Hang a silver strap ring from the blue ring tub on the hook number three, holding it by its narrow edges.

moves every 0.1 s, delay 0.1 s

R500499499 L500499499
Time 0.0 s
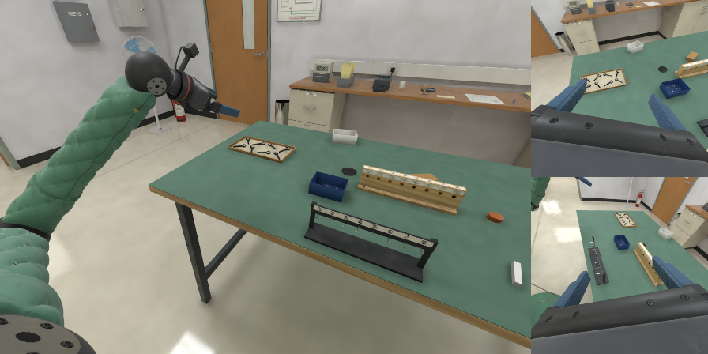C532 R619538317445542572563465569110e693589186 L477541416557544570565528429110e359600342 E526532

B499502500
B496507500
B492513499
B487520498
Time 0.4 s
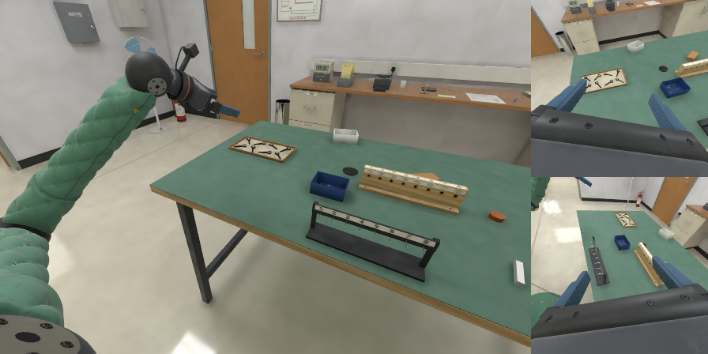C532 R619538317445542572564465569110e693589187 L476541416557544570565528429110e359600342 E526532

B483526498
B480532498
B476538498
B473544497
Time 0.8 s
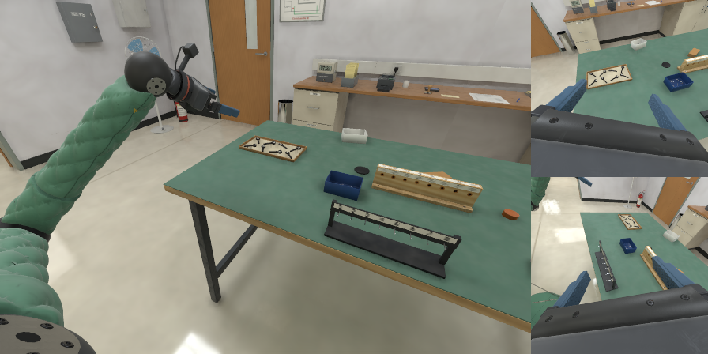C532 R619538317445542572564465569110e692589186 L476541416557544570565528429110e358600342 E526532

B470548497
B468551497
B466555497
B465557496
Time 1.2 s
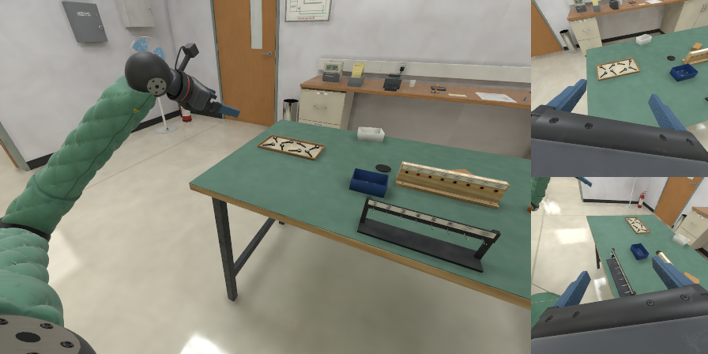C532 R619538317445542572563465569110e693589186 L476541416557544570565528429110e358600342 E526532

B464558496
B462560496
B463559497
B464558497
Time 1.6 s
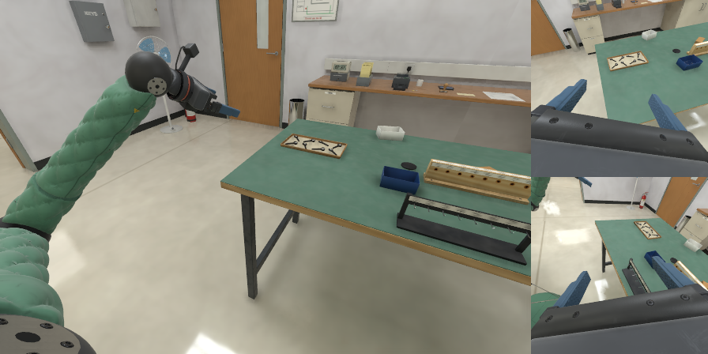C532 R619538317445543572563465569110e697589187 L477541416557544570565528429110e363600342 E526532

B464557496
L500498499 B466555496
B468551497
B470548497
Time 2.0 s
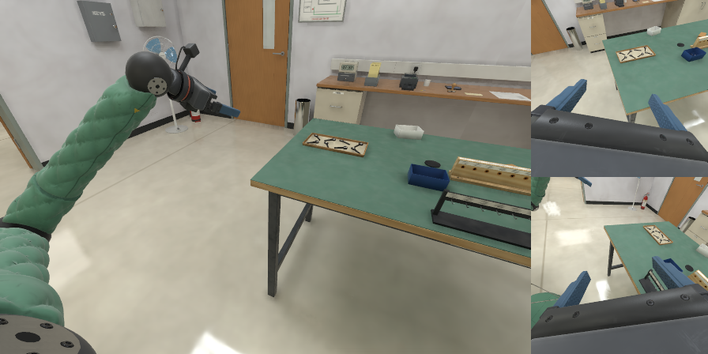C532 R619538317445543572563465569110e693589186 L477541416557544570565527429110e359600342 E526532

B474543497
B477538498
B479533498
B483526498
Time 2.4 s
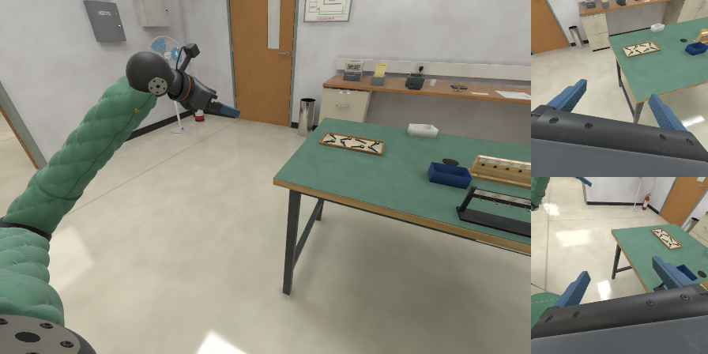C532 R619538317445543572564465569110e693589186 L477541416557544569565527429110e359600342 E526532

B487520499
B491514499
B496507499
hold
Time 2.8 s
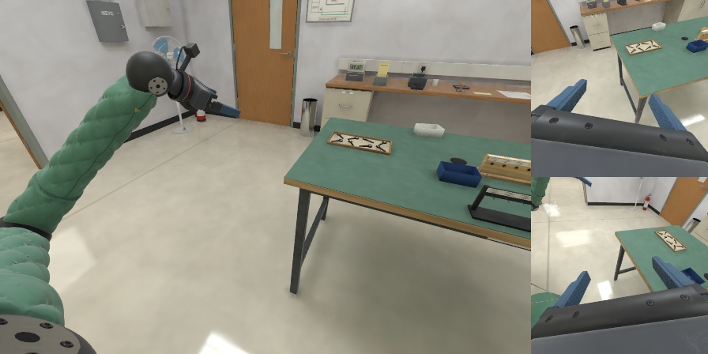C532 R620538317445543572564465569110e694589186 L477541416557544570565527429110e360600342 E526532

hold
hold
hold
hold
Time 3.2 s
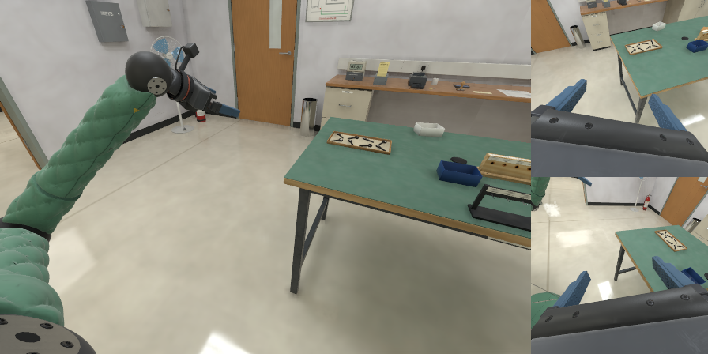C532 R619538317445543572563465569110e693589186 L477541416557544570565528429110e359600342 E526532

hold
hold
E497499
E480496
E450491
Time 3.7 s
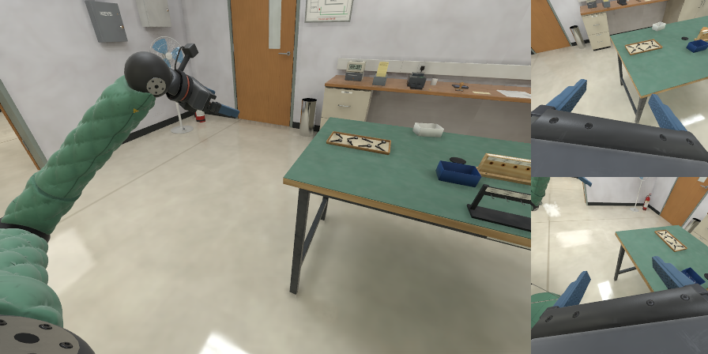C531 R615538322442543570561465572110e695589194 L469541415554544572568528432110e354600335 E524531

E416485
E389480
E379478
E386479
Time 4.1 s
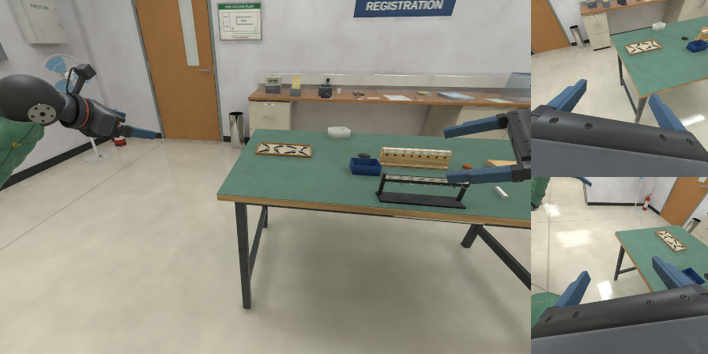C527 R570540356420543542528465589110e692591270 L398543384521544587589528464110e324602267 E501527

E410483
E445490
hold
hold
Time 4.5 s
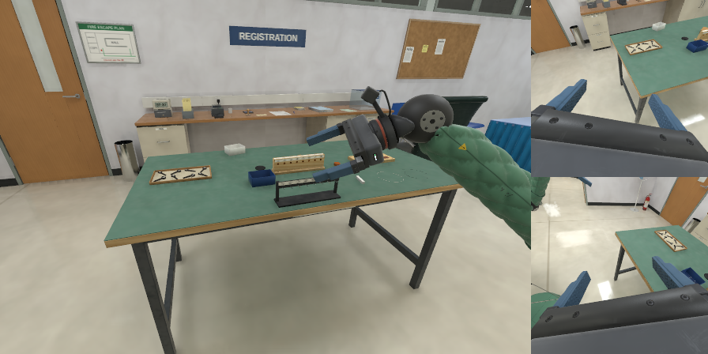C524 R526541369411543515499465594110e670592324 L355544343493544590596528494110e320603208 E483524

hold
hold
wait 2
R499500505499502499500
R497501513498504498500
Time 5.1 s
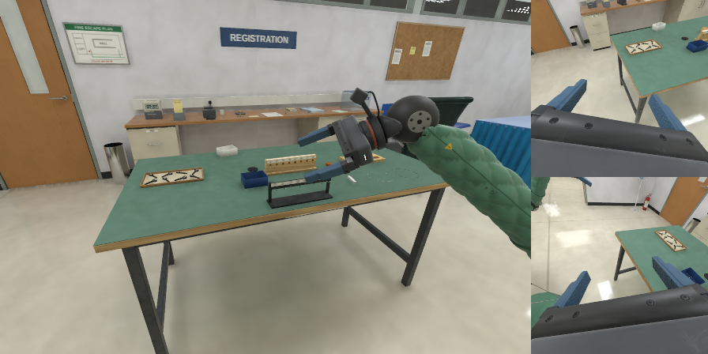C524 R526541369411543515499465594110e669592326 L354544342493544589596528494110e320603207 E482524

R494503525496507497500
R492506537493510495500
R490508545491513494500
R489511548491514493495
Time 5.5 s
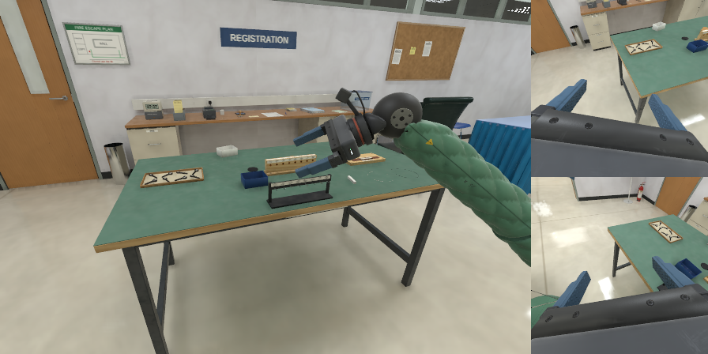C524 R522544385417551523511475596110e661591336 L354544342493544589596528494110e320603207 E482524

R489513549492515493500
R489514550492515493486
R490515548491515493500
R490517548491515493492
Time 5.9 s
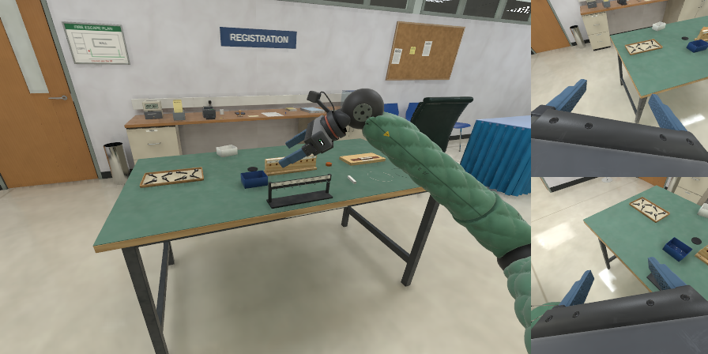C524 R517550404427562530527484595096e648590348 L354544342493544589596528494110e320603206 E482524

R489519549491516493500
R490520548491515493491
R490521548491515493500
R490522548491516493491
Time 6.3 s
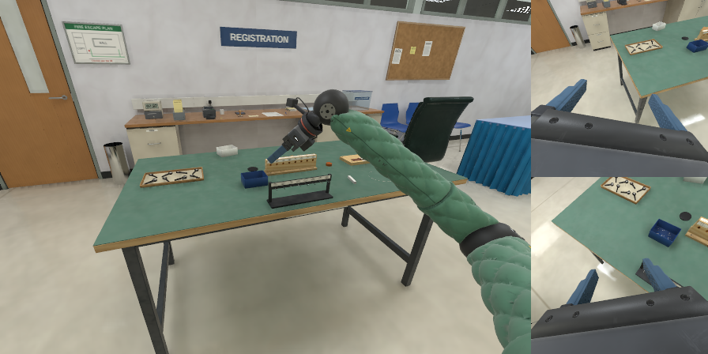C524 R511561429444575535549495587079e634589359 L354544341493544589596528494110e321603206 E482524

R490523545492515493500
R490524545492515493492
R491525545491515493500
R491527545491515493491
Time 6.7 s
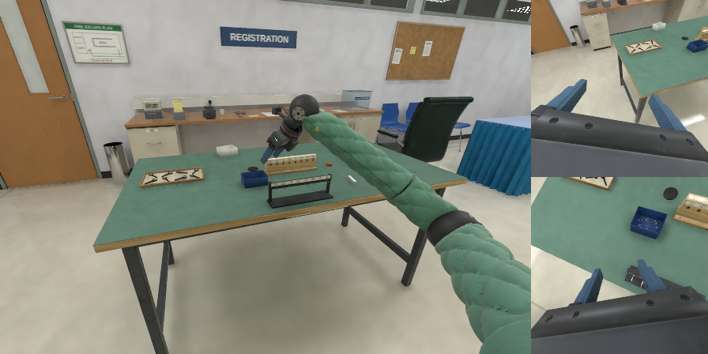C524 R507570446459584535565500576062e619587368 L354544341493544589596527494110e321603206 E482524

R491528544491515493500
R491530542491515493491
R492529539492514494500
R494527534493512494492
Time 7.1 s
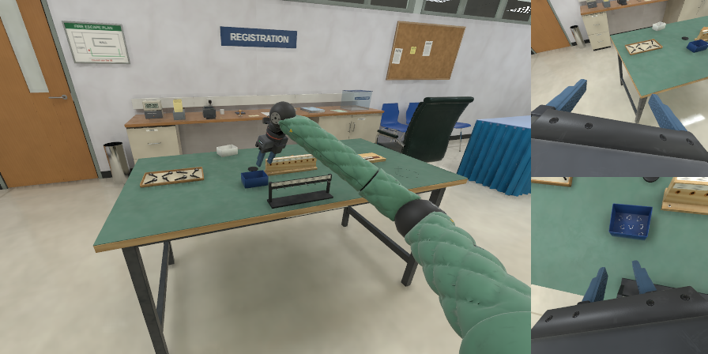C524 R502585467477593529581502558044e602584375 L355544341493544589596527494110e321603206 E482524

R495524528494511495500
R496521522495509496491
R498515516497506497500
R499512511498505498500
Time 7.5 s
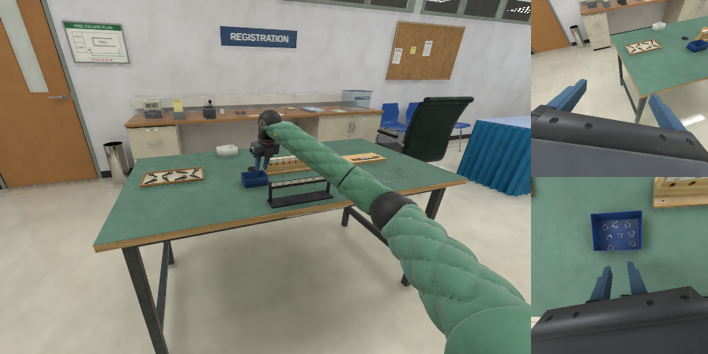C524 R500594478487596523588501547027e590582378 L355544341493544589596527494110e321603206 E482524

R500508506499503498500
R501505504499502499500
R500502502
R500501501500501500500
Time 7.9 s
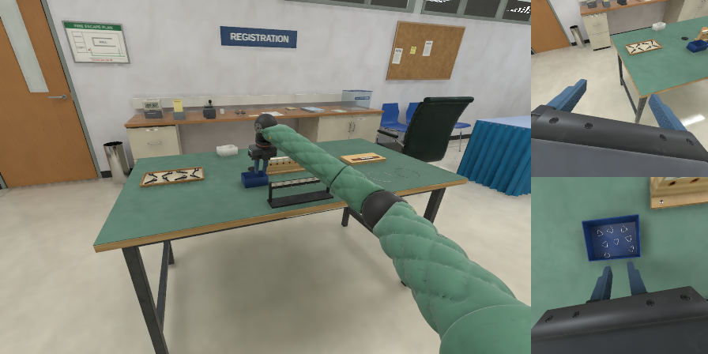C524 R499597480489597522590500544027e587582379 L355544341493544589596527494110e321603206 E482524

hold
hold
R501499499500500500500
hold
hold
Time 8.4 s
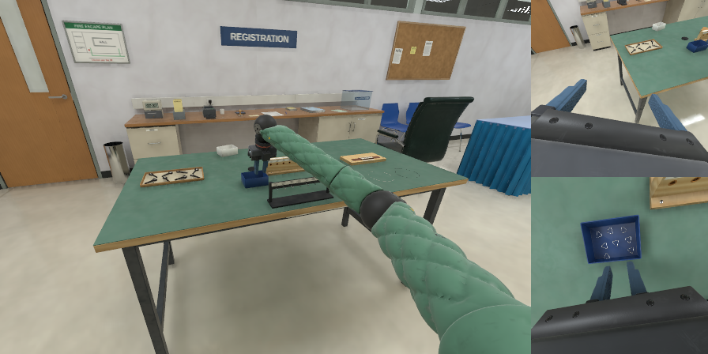C524 R499598480490597522590500543027e586582379 L355544341493544589596527494110e321603206 E482524

hold
hold
hold
R501497499
R502497498
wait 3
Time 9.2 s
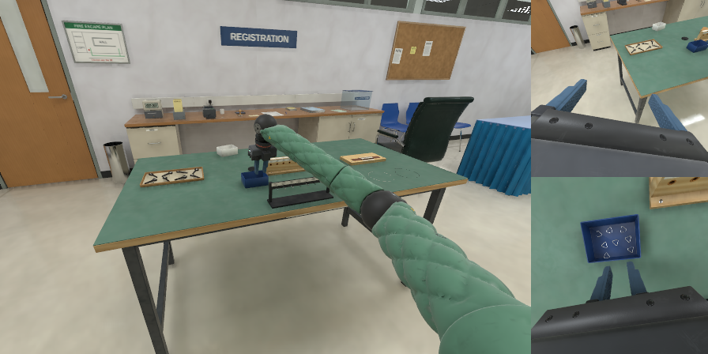C524 R499597480490597522590500543027e587582379 L355544341493544589596527494110e321603206 E482524

R497499502498500499490
R492499504496500498500
R485499508493501497500
R480501512490501496500
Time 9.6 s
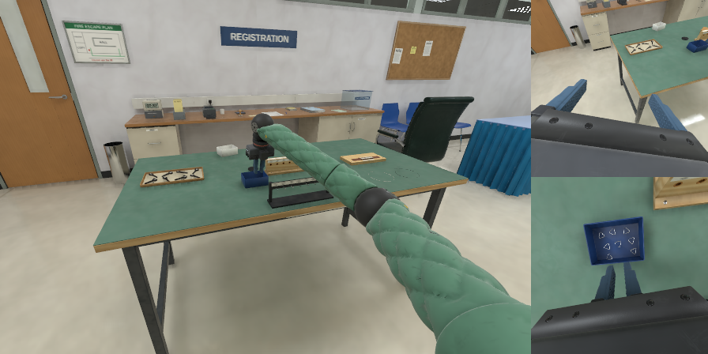C524 R494598483493599514590500543017e578578380 L355544341493544589596527494110e321603206 E482524

R479504512490501495500
R482508510490501495500
R491513505493501497500
R497517500496501498500
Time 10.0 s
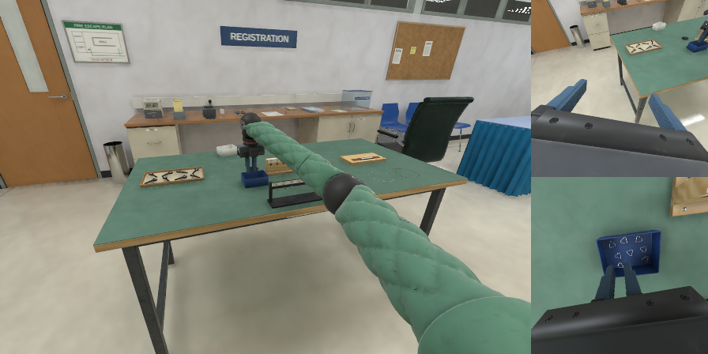C524 R488602487499600501591501542017e557570382 L355544341493544589596527494110e322603206 E482524

R503518499
R501516499
R501511499
R500506498
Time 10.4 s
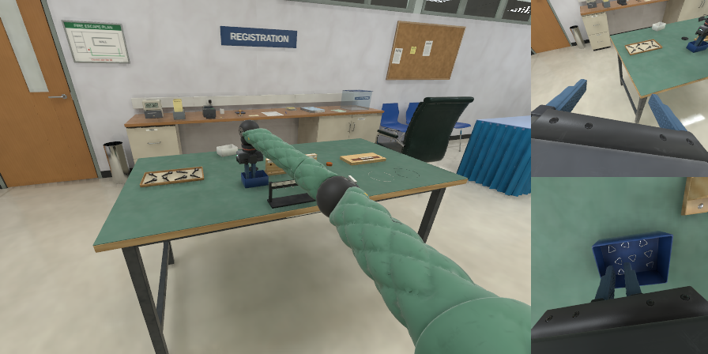C524 R488609487500600500591500541017e556573381 L355544341493544589596527494110e321603206 E482524

R501503498
R501502499
hold
R501500499
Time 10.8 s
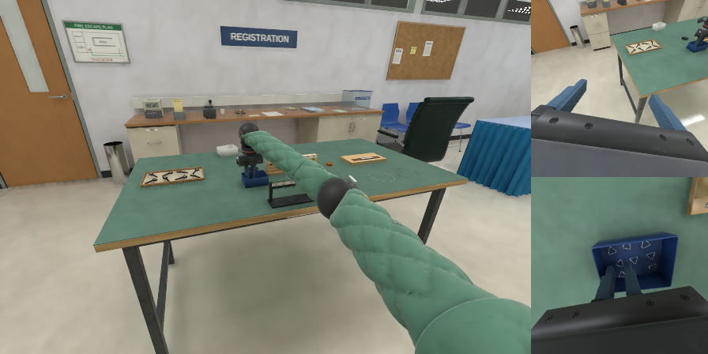C524 R488610487500600500591500541017e556574381 L355544341493544589596527494110e321603206 E482524

hold
hold
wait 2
R501500499500499501500
R501502499
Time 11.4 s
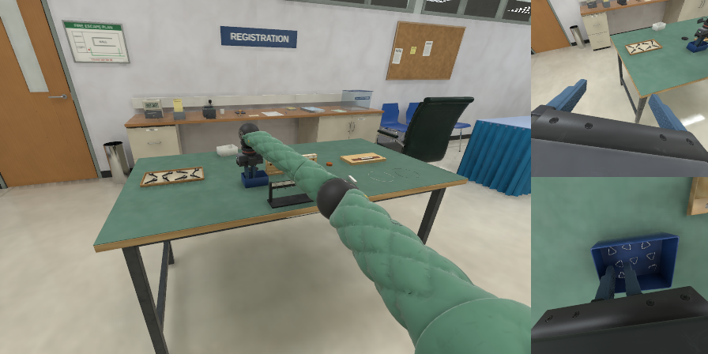C524 R488611487500600500591500542017e556574381 L355544341493544589596527494110e321603206 E482524

R501502499
R501501498
R501501498
R501502499
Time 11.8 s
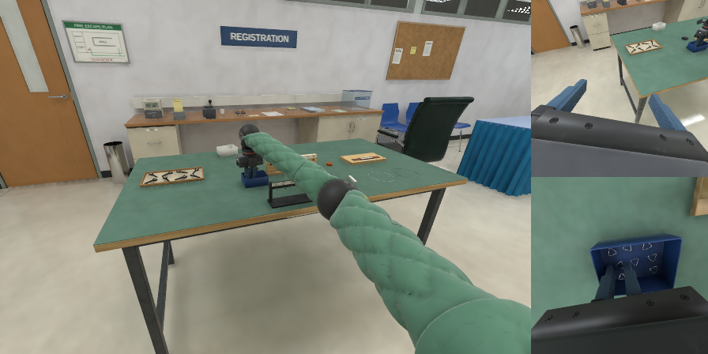C524 R488613487499600500591501542017e557575381 L355544341493544589596527494110e321603206 E482524

R501501499
R501501499
R501501499
R501502498
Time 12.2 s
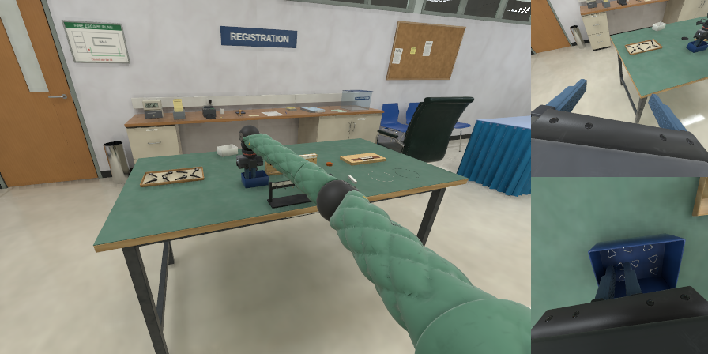C524 R488614487499600500591501542017e556575381 L355544341493544589596527494110e321603206 E482524

R501501498
R501501499
R501501499
R501502499
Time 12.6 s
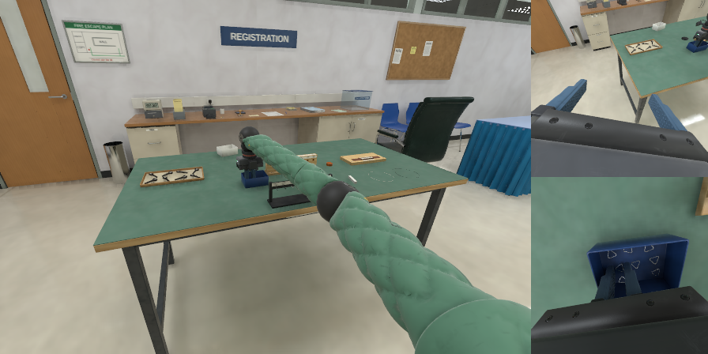C524 R488615487499600500591501542017e556576381 L355544341493544589596527494110e321603206 E482524

R501501499
R501498498
hold
R501499499
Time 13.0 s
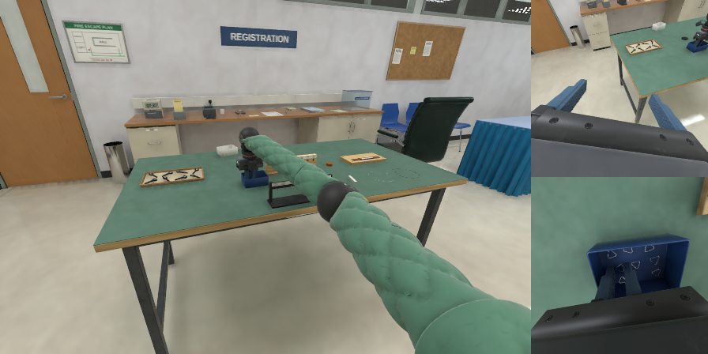C524 R487615487499600500591501542017e557576381 L355544341493544589596527494110e321603206 E482524

hold
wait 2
R501498499500500500497
R501498499500500500496
hold
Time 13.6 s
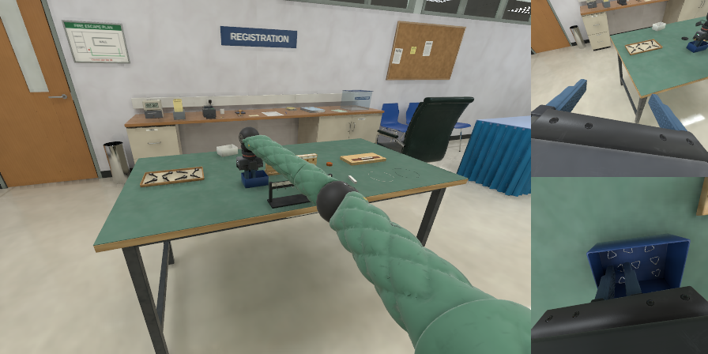C524 R487615487500600500591501542017e556576381 L355544341493544589596527494110e321603206 E482524

R501499498
R501499498500500500497
hold
R501497499
R501494499500500500496
R501489499500500500509
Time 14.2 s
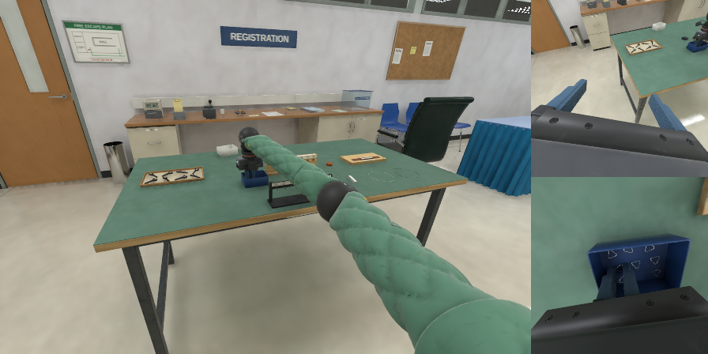C524 R487614487500600500591500542013e556575381 L355544341493544589596527494110e321603206 E482524

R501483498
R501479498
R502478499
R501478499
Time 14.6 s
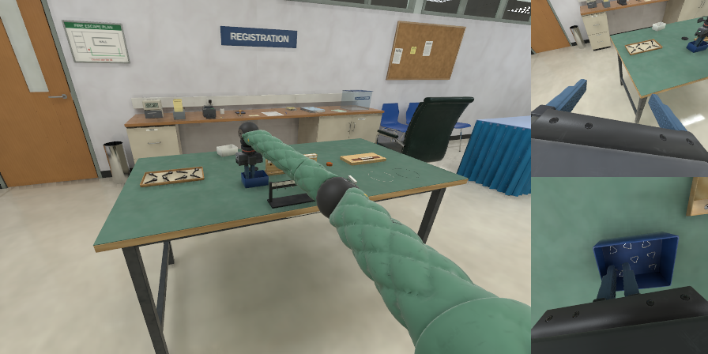C524 R487607487500600500591500542013e556571382 L355544341493544589596527494110e321603206 E482524

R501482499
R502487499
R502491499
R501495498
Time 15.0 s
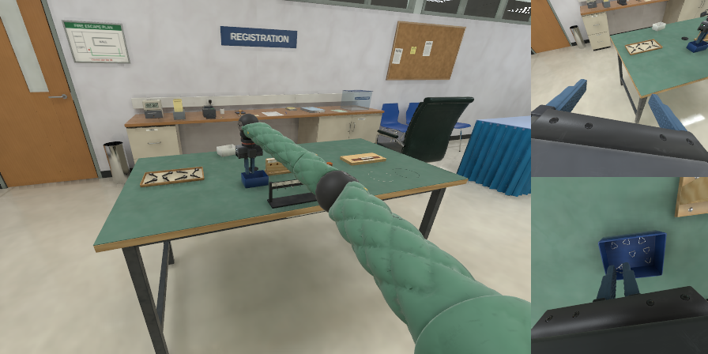C524 R487601487500600500591500542013e555568382 L355544341493544589596527494110e321603206 E482524

R501497498
hold
hold
R503493498502500501500
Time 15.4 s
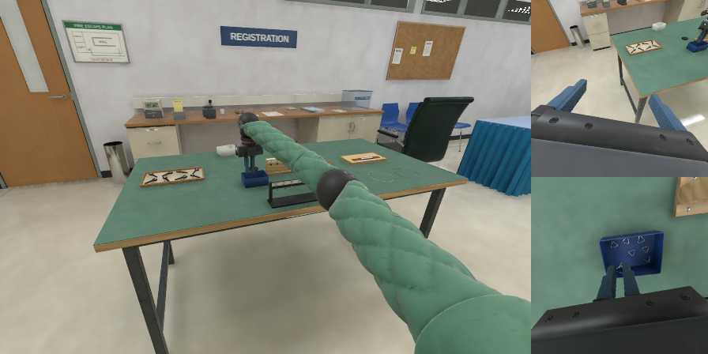C524 R487600487500600500591500542013e555568382 L355544341493544589596527494110e321603206 E482524

R505486495504501502500
R509477489508501504500
R514471483511501505500
R521470476512501506500
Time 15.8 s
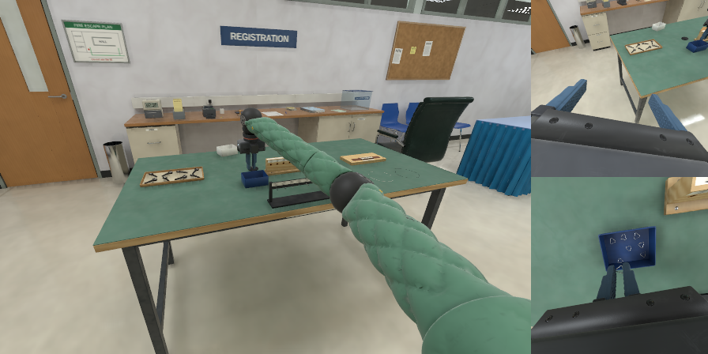C524 R492590481494599514591499540013e571571382 L355544341493544590596528494110e321603206 E482524

R525471470514501507500e557522491
R527476466515501507500
R528480463515501507500
R528485463514501506500
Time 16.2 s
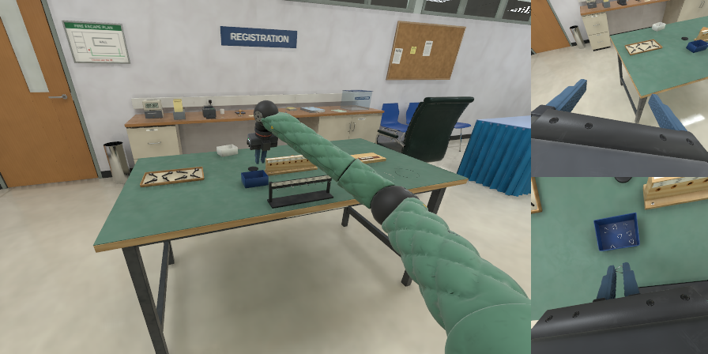C524 R503580467485592537592499539013e599580376 L355544341493544590596527494110e321603206 E482524

R530488462514501506500
R531492461515501507500
R532494461515501507500
R532497462515501506500
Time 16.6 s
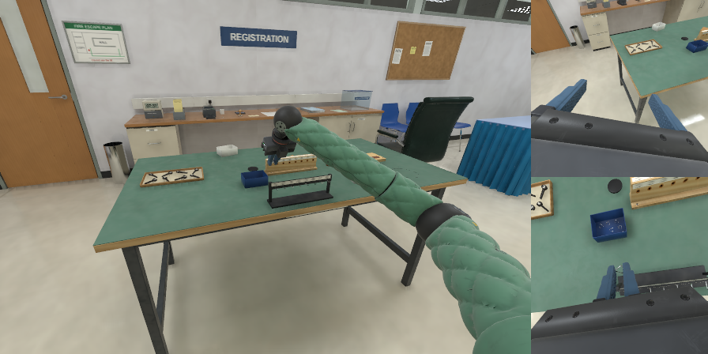C524 R516577450478579557593499537013e625586365 L354544341493544590596527494110e321603206 E482524

R532500462515501506500
R533505462516501507500
R533508465515501507500
R531515471514501506500
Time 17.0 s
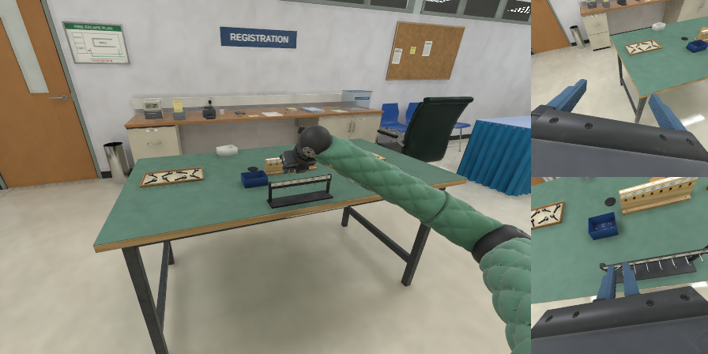C524 R529579437473563573594500535013e650590347 L354544341493544590596527494110e321603206 E482524

R527521481513501505500
R516524497510500504500
R507523509507500503500
R500517514
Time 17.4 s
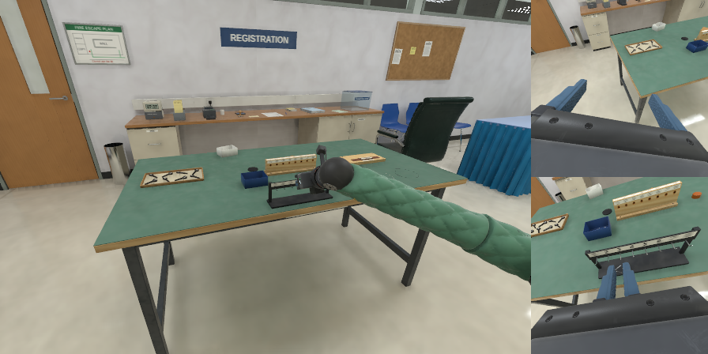C524 R536590435470549582594501534013e661593335 L354544342493544589596528494110e320603206 E482524

R498511513
R498506510501500500500
R498503506
R499502503
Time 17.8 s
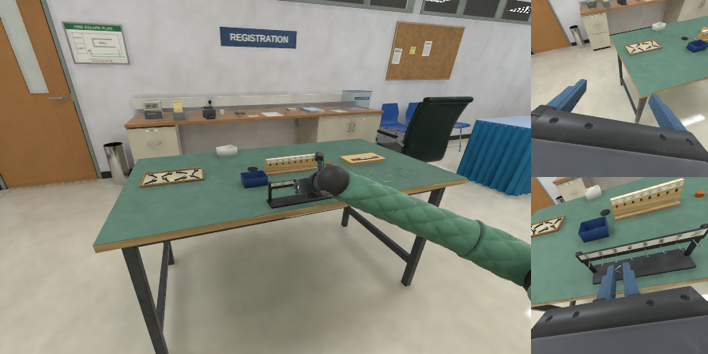C524 R535593439470548582594501534013e659596336 L354544341493544589596528494110e320603206 E482524

R500501503
R500500502
R500499501
R500499500
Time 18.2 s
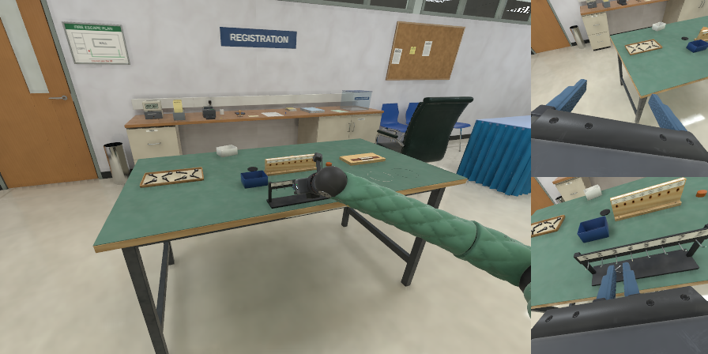C524 R534594440470548582594501534013e659597336 L354544342493544589596528494110e320603206 E482524

R500499500
hold
hold
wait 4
R498499501500501500500
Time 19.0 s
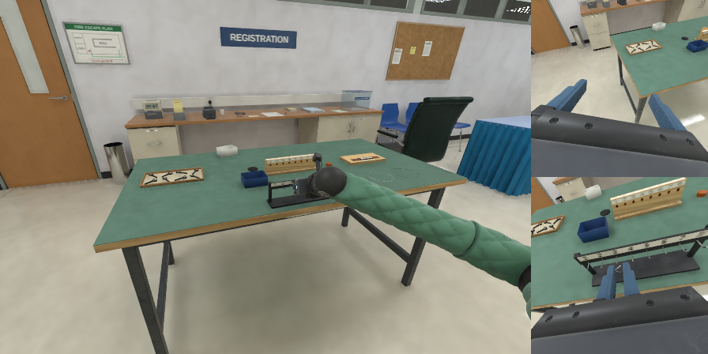C524 R534594441470548582594501534013e658597336 L354544341493544589596528494110e320603206 E482524

R495500503500502500500
R495501505500502500500
R495502505
R497502504500501500500
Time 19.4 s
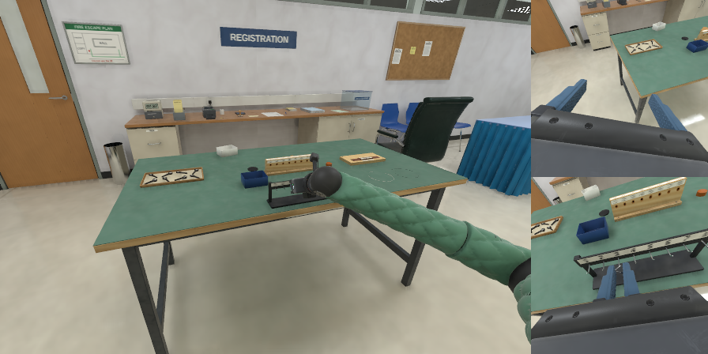C524 R532595443472549583595501532013e655599339 L354544341493544589596527494110e320603206 E482524

R498502503
R499502503e495501504
R500502503
R500501502
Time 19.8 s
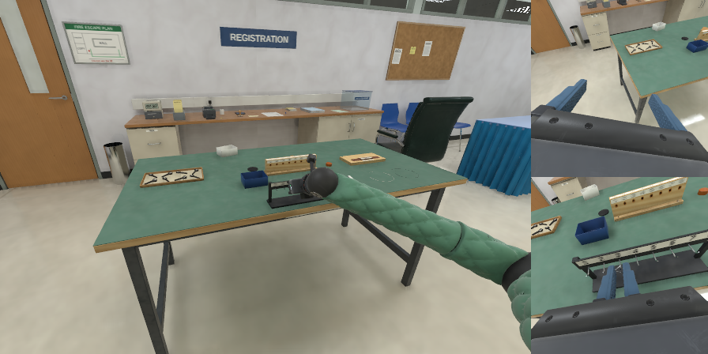C524 R531596444472549583595500531013e654600340 L354544341493544589596528494110e321603206 E482524

R500502502
R500501502
R500501502
R500501502
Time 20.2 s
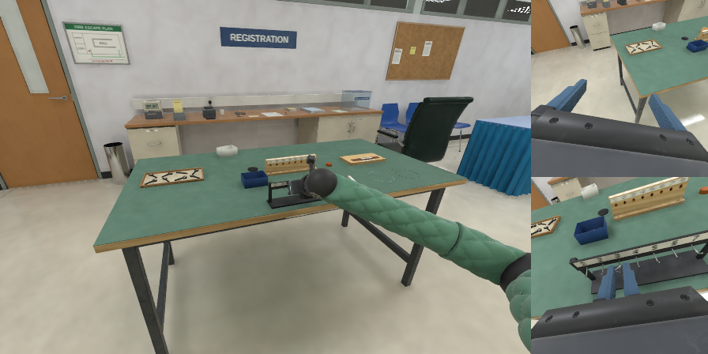C524 R531598446472549583595501531013e653600340 L354544341493544589596528494110e321603206 E482524

R500501503
R499500503
R499499503
R499499502
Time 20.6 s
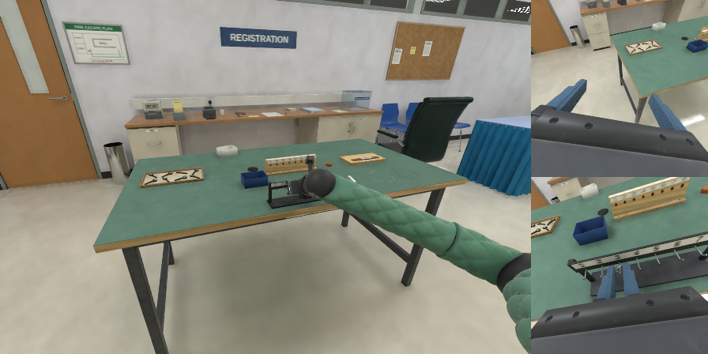C524 R530598447472549583595501531013e652601341 L354544341493544589596528494110e321603206 E482524

R500499501
R500499500
hold
hold
hold
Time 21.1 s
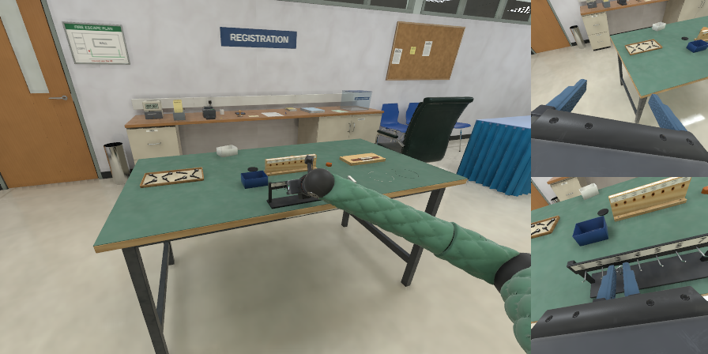C524 R530598448472549583595501531013e652601341 L354544341493544589596528494110e321603206 E482524

R501499500500500500511
hold
hold
hold
R501497497
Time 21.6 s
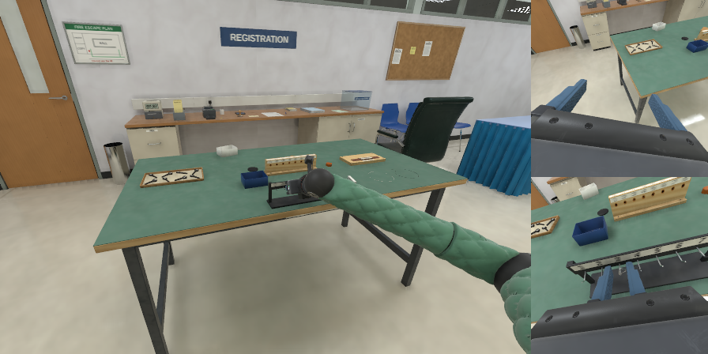C524 R530598448472549583595500531024e652601341 L354544341493544589596528494110e321603206 E482524

R502495493
R504492488
R507487483
R509481476498500499500
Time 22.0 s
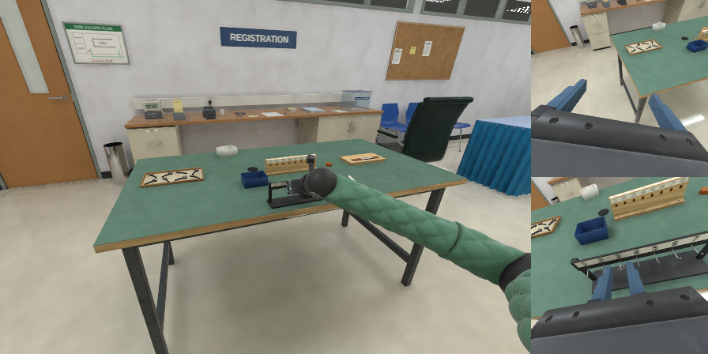C524 R531595443472549583595501531024e654599339 L354544341493544589596527494110e321603206 E482524

R510476471494500498500
R510474470493500498500
R509475473493500497500e506482501
R507480479494500498500
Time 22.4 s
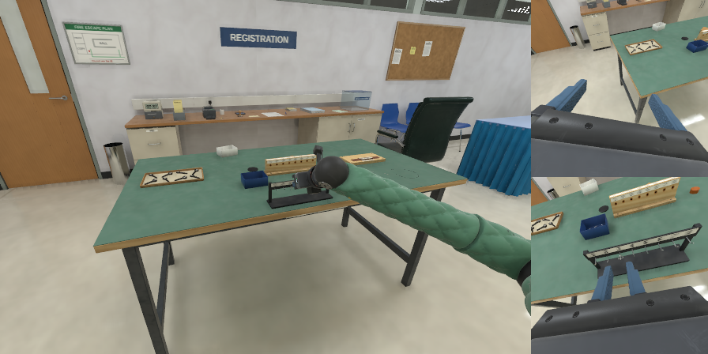C524 R535585431474557578595500531024e659592338 L354544342493544589596528494110e320603206 E482524

R505485486496500499500
R504490490497500499500
R503492493498500499500
R502494495
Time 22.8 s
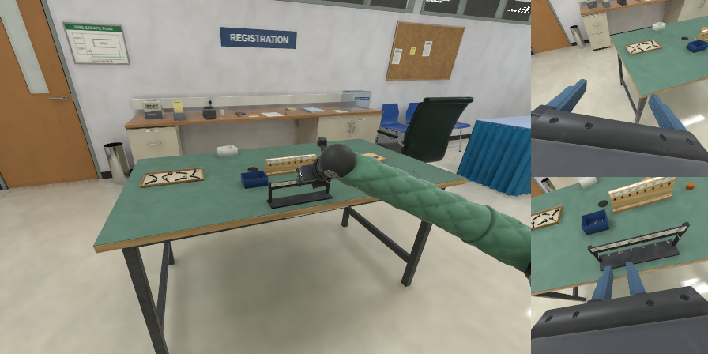C524 R537581426475561576595500531024e660588338 L354544342493544589596528494110e320603206 E482524

R501496497499500500500
R501498498
R501498499
R501498499
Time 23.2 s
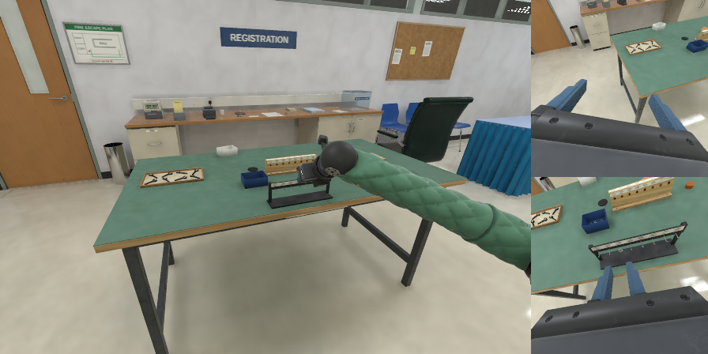C524 R537580426475561575595500531024e660588338 L354544342493544589596528494110e320603206 E482524

hold
hold
hold
R501499499
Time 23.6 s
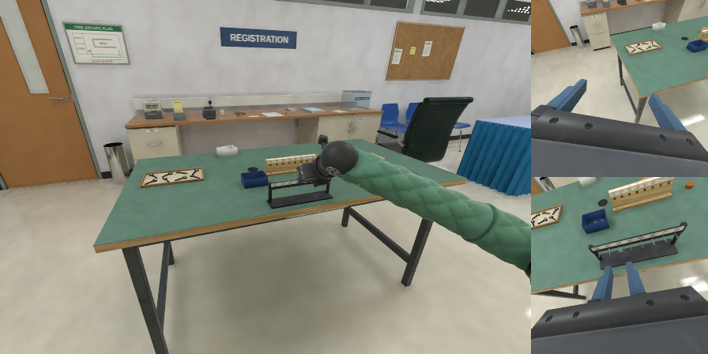C524 R537580425475561575595500531024e660588338 L354544342493544589596528494110e320603206 E482524

hold
hold
hold
hold
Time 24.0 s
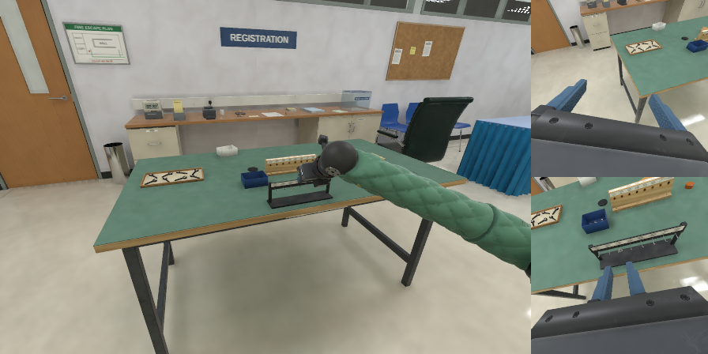C524 R537580425475561575595500531024e660588338 L354544342493544589596528494110e320603206 E482524

hold
hold
hold
hold
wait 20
done
